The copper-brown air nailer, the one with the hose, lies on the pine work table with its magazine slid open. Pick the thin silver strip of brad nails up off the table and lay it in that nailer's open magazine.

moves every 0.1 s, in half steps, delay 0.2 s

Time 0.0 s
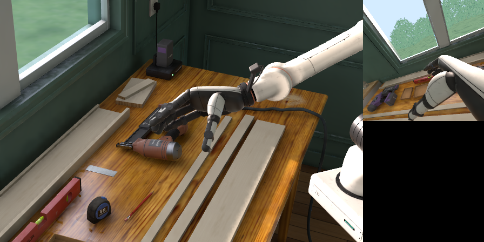C530 R504704582448550431420497559136t521485675i530648677m506649678r482650673l460647646e660638630

hold
Ri499500500m500498500
Ri497500500m500473498r500485502l500497502
Ri494500500m501437479r501441491l502469509
Ri493500499m502423446r502417458l509424494
Rm503446439r503431425l510414454
Rm502478457r502469435l506446436
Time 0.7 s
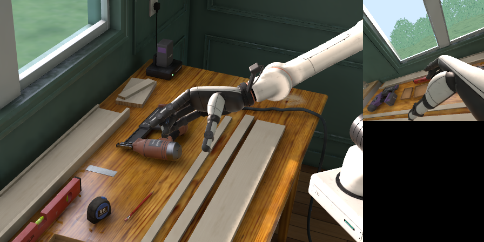C530 R504704582448550431420497559118t521485675i525648677m506599666r483607670l462626654e660638630

Rm501496484l501487452
R500500500m500499491r501500492l499502479
Ri500501500r501500497l501502491
R495498510503500503500t500506501i500496500
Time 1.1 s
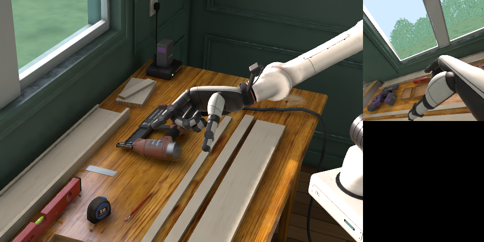C530 R504704582448550431420497559097t521484675i522643678m509562611r485557596l469555591e660638630

R485498524511502507500t500511501i500490500l501500498
R475502543517502511500t500513501i500490500
R464508561522504514500t500506500i500496499
R456518573526504512500t499505500i499499500
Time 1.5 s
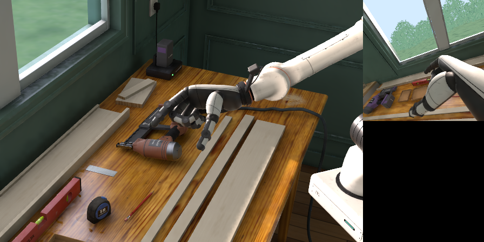C530 R501704585445552435420491560084t522493676i522635678m508562606r486557594l470556585e659638630

R450526581527506510500t500504501i500496501m500500499
R449534584524506507500t500503500i500499500
R449538584523508505500
R450544581522508501500
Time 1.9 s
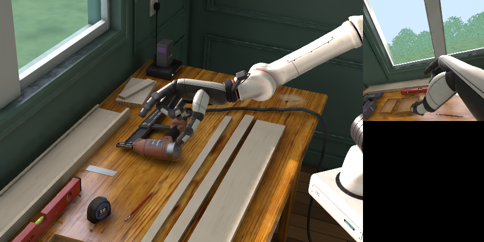C530 R491709601440559446423474558075t521500677i522631679m508562605r486557594l470555585e651638628

R451548579518506498500
R452554581518506496500
R451556579517508494500
R454558574516506492500
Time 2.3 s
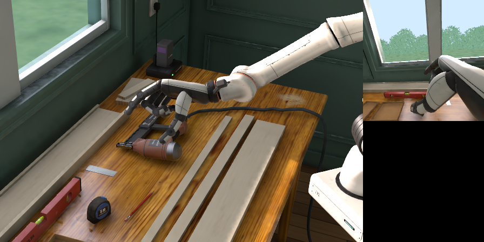C530 R480720619439567458424466555075t521501677i522632678m509562605r486557594l470555585e637638628

R455560571515506488500
R457564570514506486500
R458566568514504486500
R459568565516504484500
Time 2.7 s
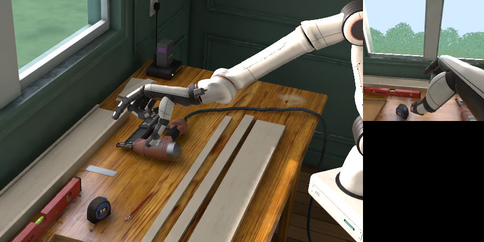C530 R470734635443576468423465554075t521501677i522632678m509562605r486557594l470555585e621642631

R459570563515504482500
R458576561516502479500
R459578559517498477500
R462576556516498473500
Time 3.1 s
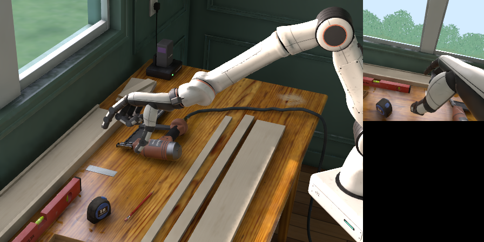C530 R461750649454586477419471551075t521501677i522632678m509562605r486557594l470555585e606649635

R466576554515496471500
R467574552517492469500
R472568546515490469500
R478560533513490472500
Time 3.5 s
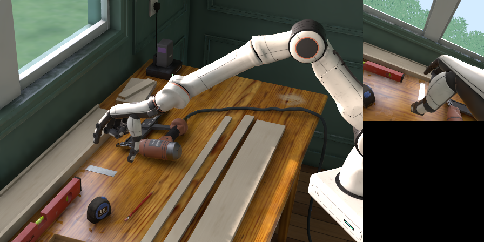C530 R453769660475596487412483545075t521501677i522632678m509562605r486557594l470555585e591660639

R481554524512490474500
R486542514510492480500
R492532507509492484500
R495520504507492489500
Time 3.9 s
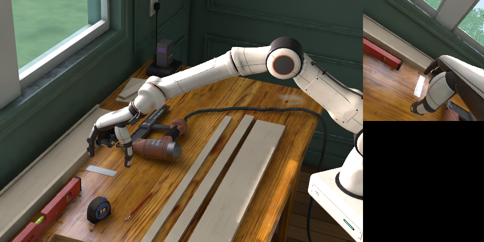C530 R449783668498600494407500537075t521501677i522632678m509562605r486557594l470555585e578675643

R496512501504496492500
R500506500501498496500
hold
hold
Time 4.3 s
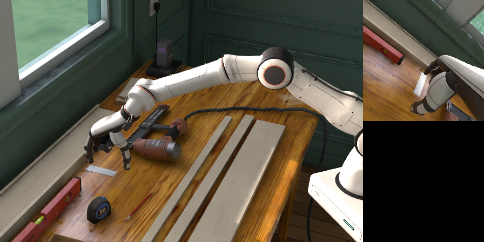C530 R448787669507600497406507533075t521501677i522632678m509562605r486557594l470555585e572683644

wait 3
R502496499
hold
hold
R504496499
R501498502
R498500505
R498502507
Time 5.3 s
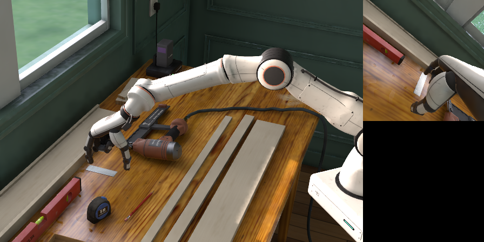C530 R448787669507600497406507532075t521501677i522632678m509562605r486557594l470555585e572684644

R496502508503500501500
R496502508
R496502508500502500500
R496502508
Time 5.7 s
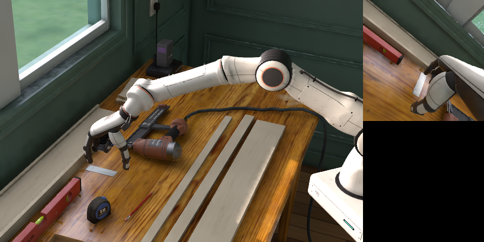C530 R447788671507600498406507532075t521501677i522632678m509562605r486557594l470555585e571685644

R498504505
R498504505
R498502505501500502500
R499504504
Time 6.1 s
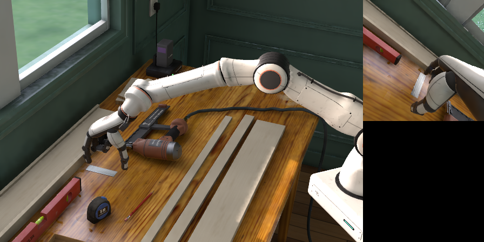C530 R446790672507600498406507533075t521501677i522632678m509562605r486557594l470555585e570688645

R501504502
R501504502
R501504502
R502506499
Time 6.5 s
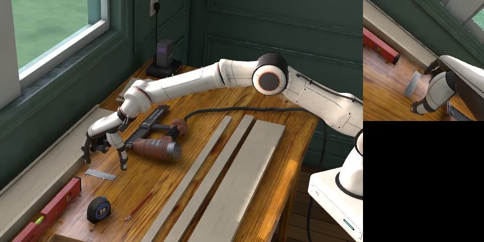C530 R445791673506600498406507533075t521501677i522632678m509562605r486557594l470555585e570689646

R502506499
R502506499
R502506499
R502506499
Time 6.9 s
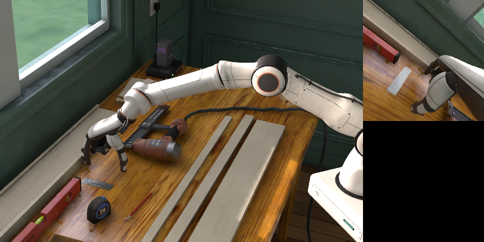C530 R445793674506600498406507533075t521501677i522632678m509562605r486557594l470555585e569690646

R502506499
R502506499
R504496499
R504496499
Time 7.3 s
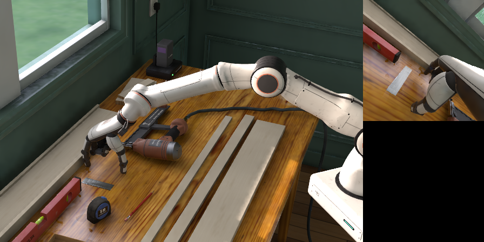C530 R445794674506600498406506533075t521501677i522632678m509562605r486557594l470555585e569691646

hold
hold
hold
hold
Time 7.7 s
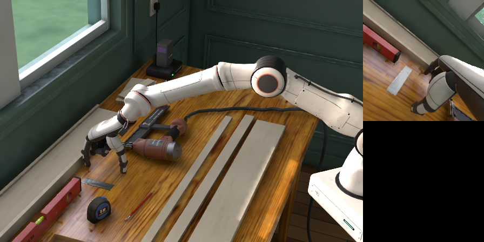C530 R445794674506600498406507533075t521501677i522632678m509562605r486557594l470555585e569691646

R502484482500502500500
R501470466
R498464446500502500500
R498472435
R500486434
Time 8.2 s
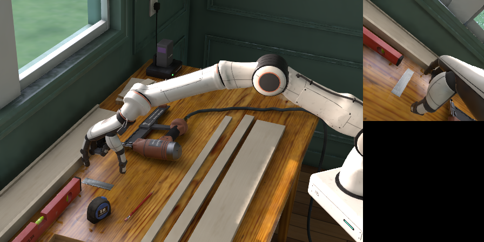C530 R445791669506600498406506534075t521501677i522632678m509562605r486557594l470555585e570689644

R499496443
R502508463499502498500
R502514480
R502510493500500500500
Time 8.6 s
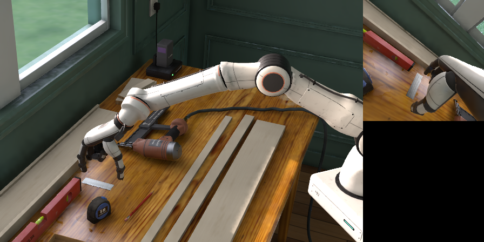C530 R444789656506600498407507535075t521501677i522632678m509562605r486557594l470555585e570686638

hold
R502496499
hold
hold
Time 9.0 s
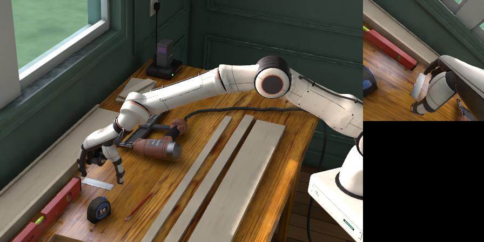C530 R444791654507600498407507536075t521501677i522632678m509562605r486557594l470555585e569687637

R503502501
R501506502
R501508502
R502508499
R502508499
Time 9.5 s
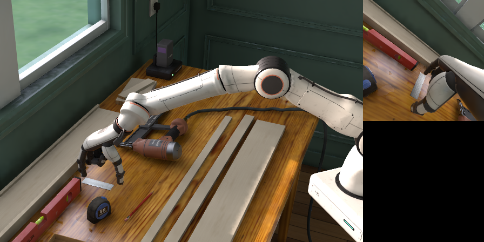C530 R444792654507600498407507536075t521501677i522632678m509562605r486557594l470555585e569688637

R502508499
R502506499
R504506499
R504508499
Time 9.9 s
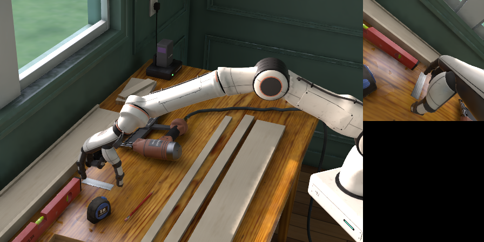C530 R444794654507600498407507536075t521501677i522632678m509562605r486557594l470555585e568689637

R502496499
hold
hold
hold
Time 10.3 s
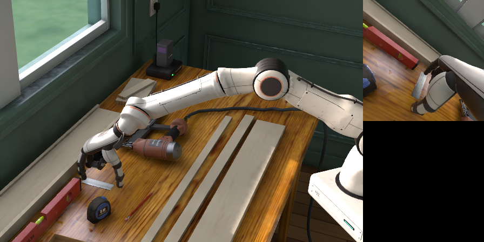C530 R444794654506600498407507536075t521501677i522632678m509562605r486557594l470555585e568689637

hold
hold
R508500497t500504500i500495500
R515500495t500510500i500489500
R526500491t500512500i500486500
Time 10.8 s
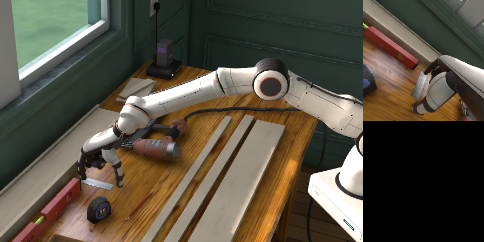C530 R444794654507600498407507536074t521501677i522632678m509562605r486557594l470555585e568689637

R536500487t500512500i500486500
R545500484t500511499i500486493
R550498480t500510496i500487488
R546498481t500509490i502488481
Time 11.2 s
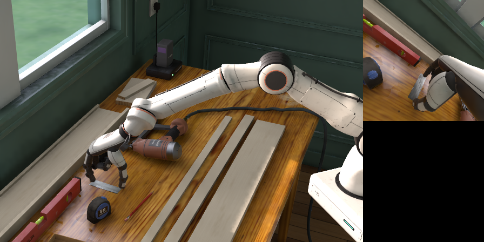C530 R450794652506600498407506536053t522515677i522617677m508562605r486557594l470555585e571683636

R539496484t501509483i502490486
R530498487t501506487i502491492
R520496491t500504490i500497498
R511490496t500505494i500497499
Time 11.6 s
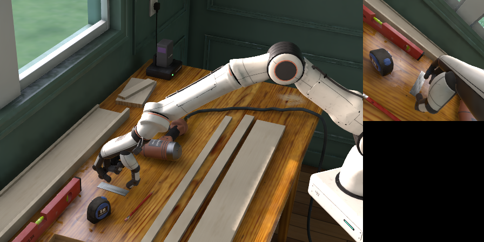C530 R459794649506600498407506536031t523528663i524599657m509562605r486557594l470555585e576675634

R504484501t501504496i500498500
R501486502498508501500t501503498
R503492501499518503500t501503499i500499500
R504496499501528502500t500503500m500500501
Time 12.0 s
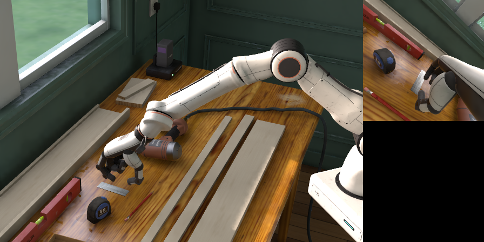C530 R461792648506600498407507536024t523533655i524595657m509562605r486557594l470555585e578672634

R504494499501534504500i500498499m501500500
R502494499501536504500t501504499i501495498m500500498r500501497l501500498
R502494499501536504500t500501500i500499500m500501500r499500500l501500500
R502496499503536503500t501501500i500502501m500500501r500500501
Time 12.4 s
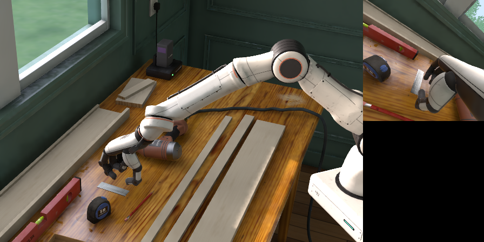C530 R461792648503600496417505556020t523536655i524594656m509562605r486557594l470555585e578672632

R501496497503536503500t500500501l500500501
R501494497501536504500m500500501
R502494499501536504500
R504496499501536502500
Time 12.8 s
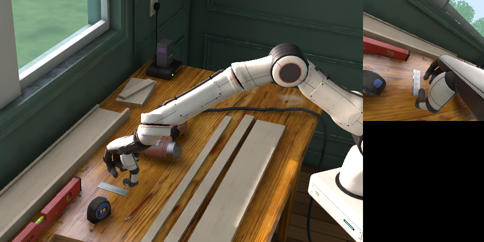C530 R461791648499600496435502576019t524538655i524595657m509562605r486557594l470555585e577673628

R504498499501536502500
R501498497501536504500
R501498497503534503500
R502498499503536501500
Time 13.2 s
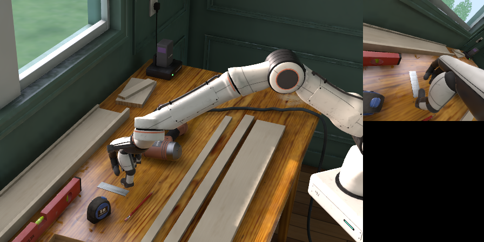C530 R461790648495600497459501591019t524538655i524595657m509562606r486557594l470555585e575677625

R504500499501536502500
R501502497501534502500
R501500497501536504500
R502502499501536504500
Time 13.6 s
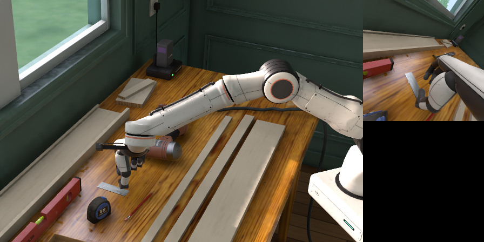C530 R461790648492600499485499599019t524538655i524595657m509562606r486557594l470555585e571683622

R500504500501534502500
R500508500499534503500
R501510497499534503500
R501514497501530502500
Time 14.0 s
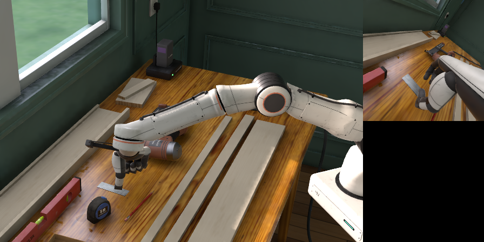C530 R460791648490599502512499599019t524538655i524595657m509562606r486557594l470555585e567692621

R501518497501526502500
R502520499501516502500
R503518501501508502500
R503510501
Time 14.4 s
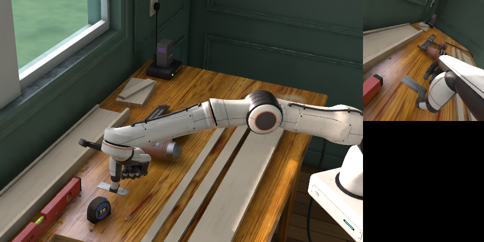C530 R460795648489599505533499594019t524538655i524595657m509562606r486557594l470555585e562706620

R502502499
R502498499
hold
hold
hold
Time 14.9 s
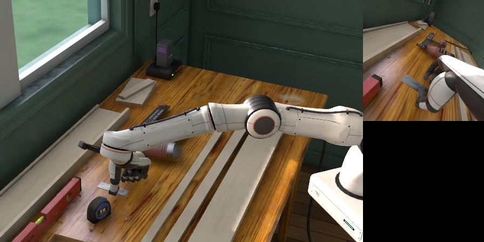C530 R460797648488599505535499594019t524538655i524595657m509562606r486557594l470555585e561710620

R500498500
R496498501501502504500
R494500502502504506500
R492502501502504506500
R492502501502502506500
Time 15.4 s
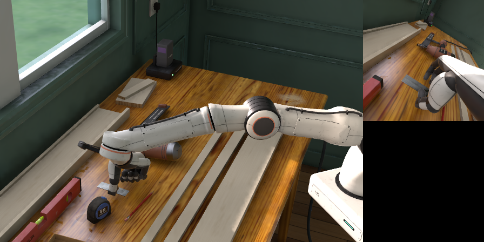C530 R459797648487599506536499593019t524538655i524595657m509562606r486557594l470555585e561711620

R492500503503502508500
R492500503503502508500
R494500502502502506500
R494502502502504506500
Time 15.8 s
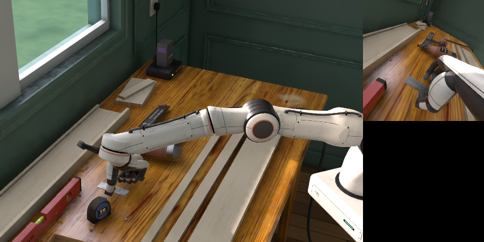C530 R457798649482598508538499592019t524538655i524595657m509562606r486557594l470555585e561713619

R494500500502504506500
R494502500502502506500
R496502501
R498502501499500504500
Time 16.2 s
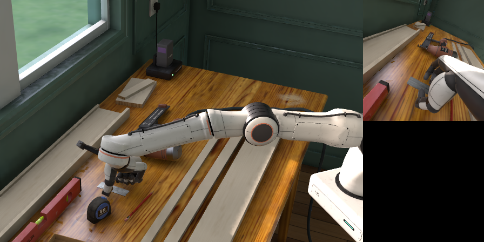C530 R455798649479597510541499591019t524538655i524595657m509562606r486557594l470555585e561715619

R498502501
R501502502501502502500
R503506501
R502506499
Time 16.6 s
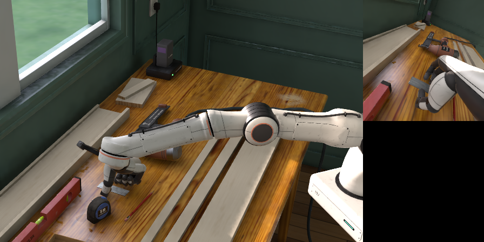C530 R454799649477597510541500591019t524538655i524595657m509562606r486557594l470555585e561715619

R502506499
R502508499
R502498499
hold
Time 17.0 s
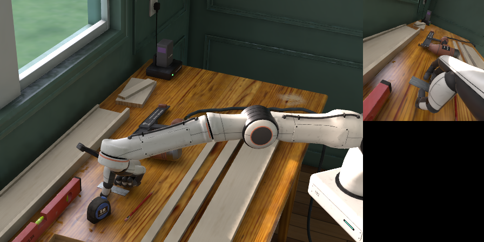C530 R453801649476597511541500591019t524538655i524595656m509562606r486557594l470555585e560718619

R504498501
hold
R503498501
hold
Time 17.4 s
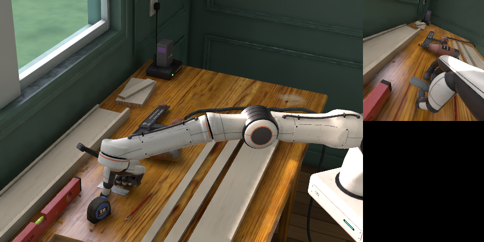C530 R454801649477597511541500591019t524538655i524595657m509562606r486557594l470555585e560718619

Rt500502500i500498500
R502500499t500505500i500495500
R502504499i500495500
R503506501i500495500
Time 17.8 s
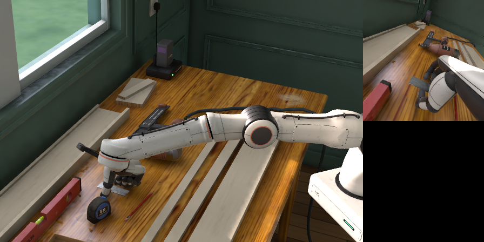C530 R453801649477597511541500591017t524539655i524594657m509562606r486557594l470555585e560718619

R503506501i500495500
Rt500498500i500499500
Rt500499499i500498499m500500499r500500499l500500499
Rt501502499i501497499m500500496r500500496l500501497
Ri501496499m500499495l501501496
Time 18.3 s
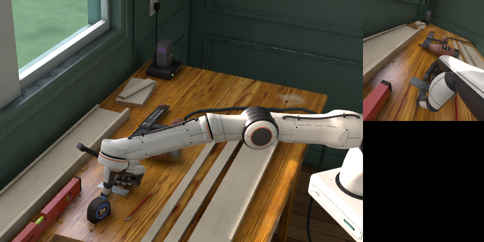C530 R453801649476597511541500591012t524542654i525590656m509562605r486557594l470555585e560719619

Rt501505499i501495499m500500495r500500496l501501496
Rm500500495r500500496l501501496
Rt500504499m500500496r500500496
R502498499m500500496r499501496l501501497
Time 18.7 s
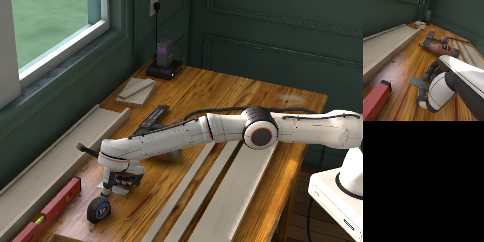C530 R453801649476597511541500591012t525542654i525589656m509561600r486557589l470557580e560719619

R502492499500498500500m500500496r499501496l500501497
R503482501m500500496r500501496l500501497
R504470505500496500500t500503499i500497499m500501496r500501497l500501497
R506464511498492501500t500502500i500498499m500502499r500502499l500500499
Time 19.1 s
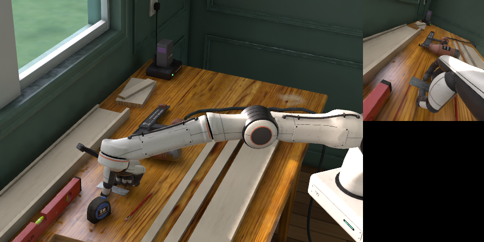C530 R453800649477597511541500591012t524542654i525589656m509562594r486558584l470558576e560718619

R507462514498488501500m500501501r499502501l500499501
R507456525497482499500t500503499i500497499m500500503r499501502
R509454537497476499500
R514456550497470499500t501504499i501496499m500500499r500500499
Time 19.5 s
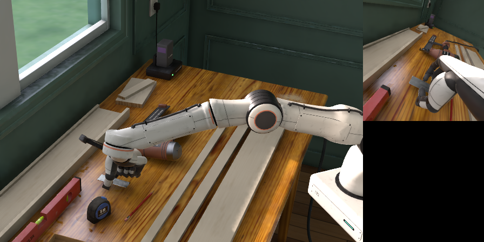C530 R454793652476597508534501594013t524542655i525589656m509563593r486560583l469558575e562706620

R516460556497466499500r500501498l501501499
R518464562496464501500t501505498i501495498m500501497r500501497l501501498
R516470564496464501500m500501497r500501497l500501498
R515474567496464499500t500506498i501494498l500501498
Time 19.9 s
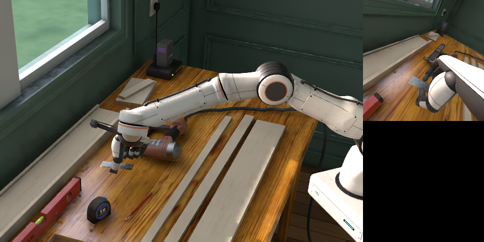C530 R456785662476597500511503599013t525542655i525589657m509563593r486560582l469558575e569687627

R515478567497464499500m500500498r500501498
R516482569498464501500
R516486569496464501500
R515488571496464501500
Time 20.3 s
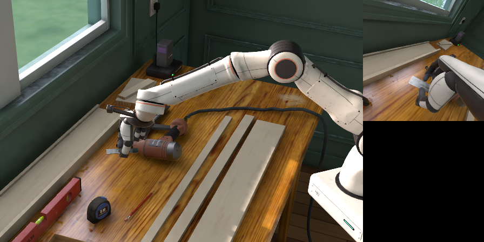C530 R459780676478597490483506598013t525542655i525588657m509564589r486561580l469559572e577674636

R514492569496466499500
R512494564496468499500
R511496560496468501500
R511498555499470503500
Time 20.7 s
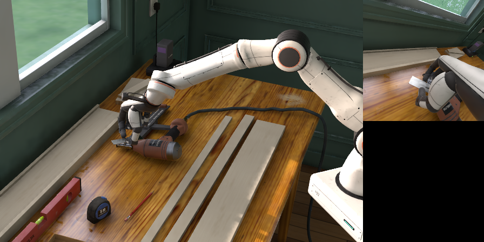C530 R462779691482597482457509590013t525542655i525588657m509564589r486561580l469559572e582670646

R512500551499474503500
R510500547496476501500
R510502545496476501500
R508506546496474501500
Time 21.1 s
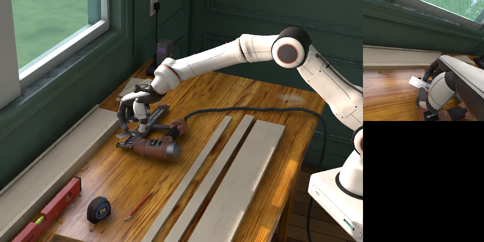C530 R464779702487596477438510578013t525542655i525588657m509564589r486561580l469559572e584672655

R508508546496472501500
R508510548496470499500
R509514550496468501500
R510518545496468501500
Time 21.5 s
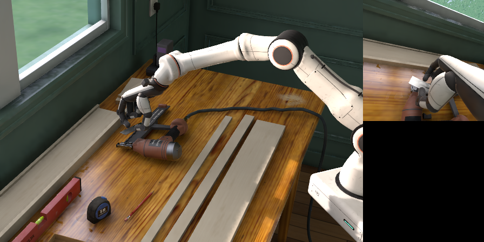C530 R466781712493596472424513563013t525542655i525588657m509564589r486561580l469559572e584677663

R507522538496472501500
R506524530496476501500
R505524521496480501500
R504522511496488501500
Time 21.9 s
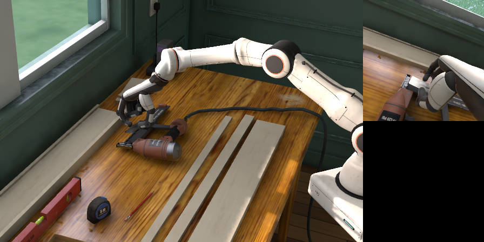C530 R468785722500595469411514544013t525542655i525588657m509564589r486561580l469559572e582689673

R506520504498494501500
R504512501
R502500499501500502500t500505498
Rt500504499i500496498m500500501
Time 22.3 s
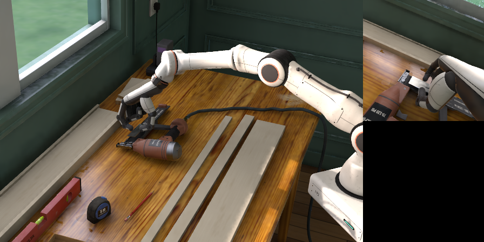C530 R469791724503595468408515536013t525542655i525588657m509564589r486561580l469559572e580699677

Rt500503499i500497498m500500503r500499502l501499502
Rm500499504r500499504l501499503
R501502497m500499504r500499504l501499504
R501506496499500503500m500499503r500499503l501499503
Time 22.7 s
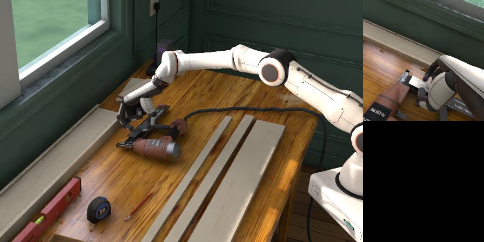C530 R469791724502595468408514536013t525542655i525588657m509563591r486560581l469559573e580698678

R501508496
R502506499
R503506497498498501500
R503508497
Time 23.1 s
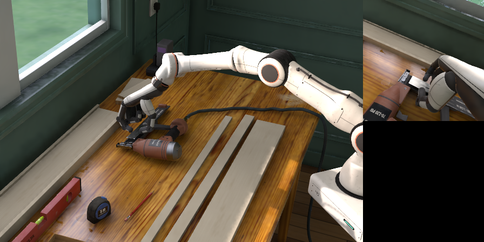C530 R468792724501595468408513536012t525542655i525588657m509562595r486559585l470557577e580699678

R503508497m500500501r500500501
R502504499
R504504499
R504506499
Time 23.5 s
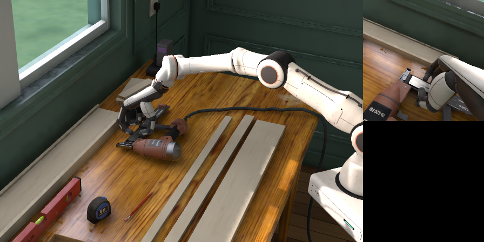C530 R469795723501594467407514535012t525542655i525588657m509562595r486559585l470557577e580700678

R502496499
Ri501496498r500500499
Rt500504499m500500499
Rl500500499
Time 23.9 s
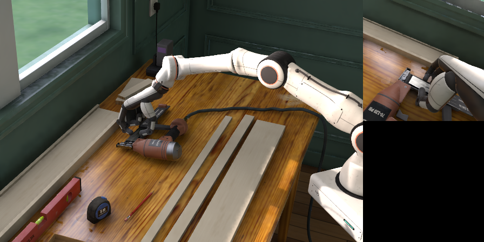C530 R469795723501594467407514535012t525542655i525589657m509562596r486559586l470557577e580701678

hold
hold
Rt500503499i500497499
Rt500501500i500499500
R502494499t500499500i500501500
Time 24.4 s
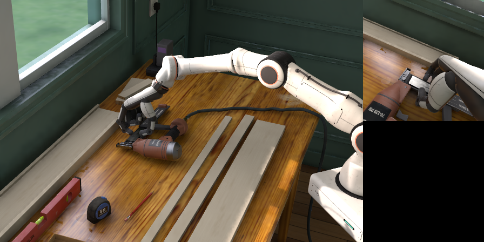C530 R469795723501594467407514535012t525542655i525588656m509562595r486559585l469557576e580701678

hold
R502490499t500498500i500502500
R502482499t499494500i499508500m500500504r500500503l500500502
R500464500501500502500t498489503i498513502m500499507r500501504l501499506
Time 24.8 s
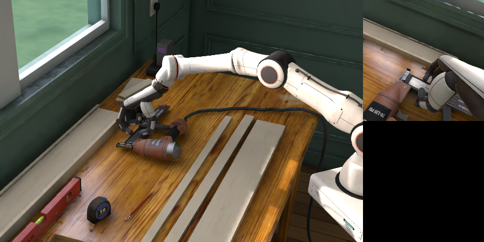C530 R468794723501594467407514535014t525541655i525589656m509562595r486559585l469557576e580700678

R502446499502502506500t495486512i497516512m500500508r499501505
R509428497502502512500t496489515i498513515m500500506r499500503l501498504
R519416493503502520500t498495511i499507511r500499502l500500502
R528424488503504527500t499497505m500500502r500499502l500500502
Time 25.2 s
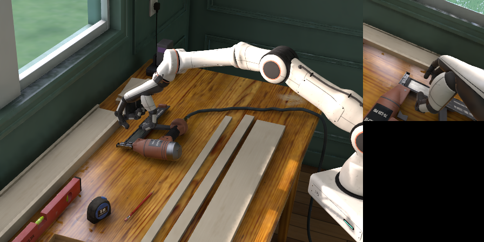C530 R468786724498595467407510536035t521528663i522606665m509562602r486560589l470556582e581696677

R531442485504506530500t500495503r500499502
R533460484504506530500t501498501r500499502
R531472485503504527500t502501500
R529478486501502527500t501502499r500499502
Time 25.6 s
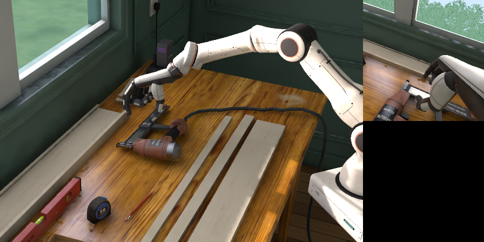C530 R472771721477593472409489539043t520521672i522610672m509562605r486558592l469556584e592675672

R527482486501502527500r500499501
R525484487503504527500
R521488488502504525500
R518492491501502521500
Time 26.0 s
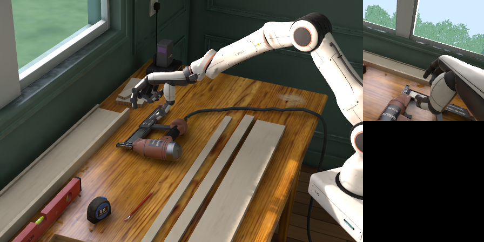C530 R477766719458587475414470541041t521523672i522610672m509562605r486557594l469556584e600665669

R513494493501502515500
R509496495501500508500
R503498497499500504500
R501500497
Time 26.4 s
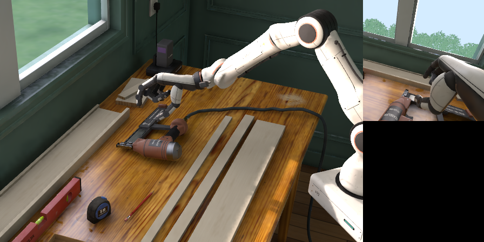C530 R480764718446581479420458543041t521523672i522610672m509562605r486557594l469556584e603662668

hold
hold
hold
hold
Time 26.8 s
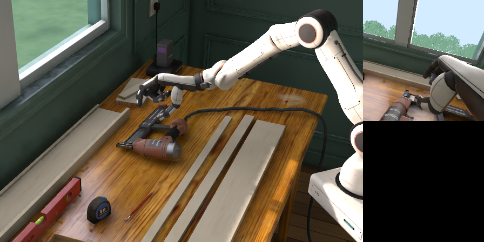C530 R480764717445580478421457543041t521523672i522610672m509562605r486557594l469556584e603662668

hold
hold
hold
hold
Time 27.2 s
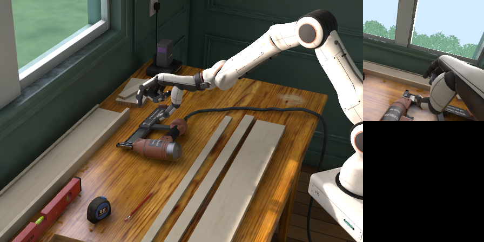C530 R480764717445580478420457543041t521523672i522610672m509562605r486557594l469556584e603662668

hold
hold
hold
hold
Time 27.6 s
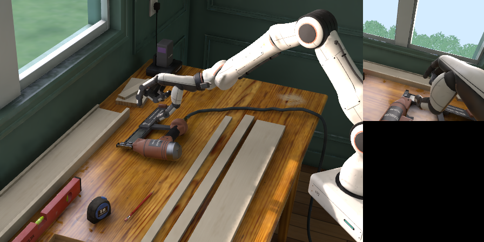C530 R480764717445580478420457543041t521523672i522610672m509562605r486557594l469556584e603662668

done
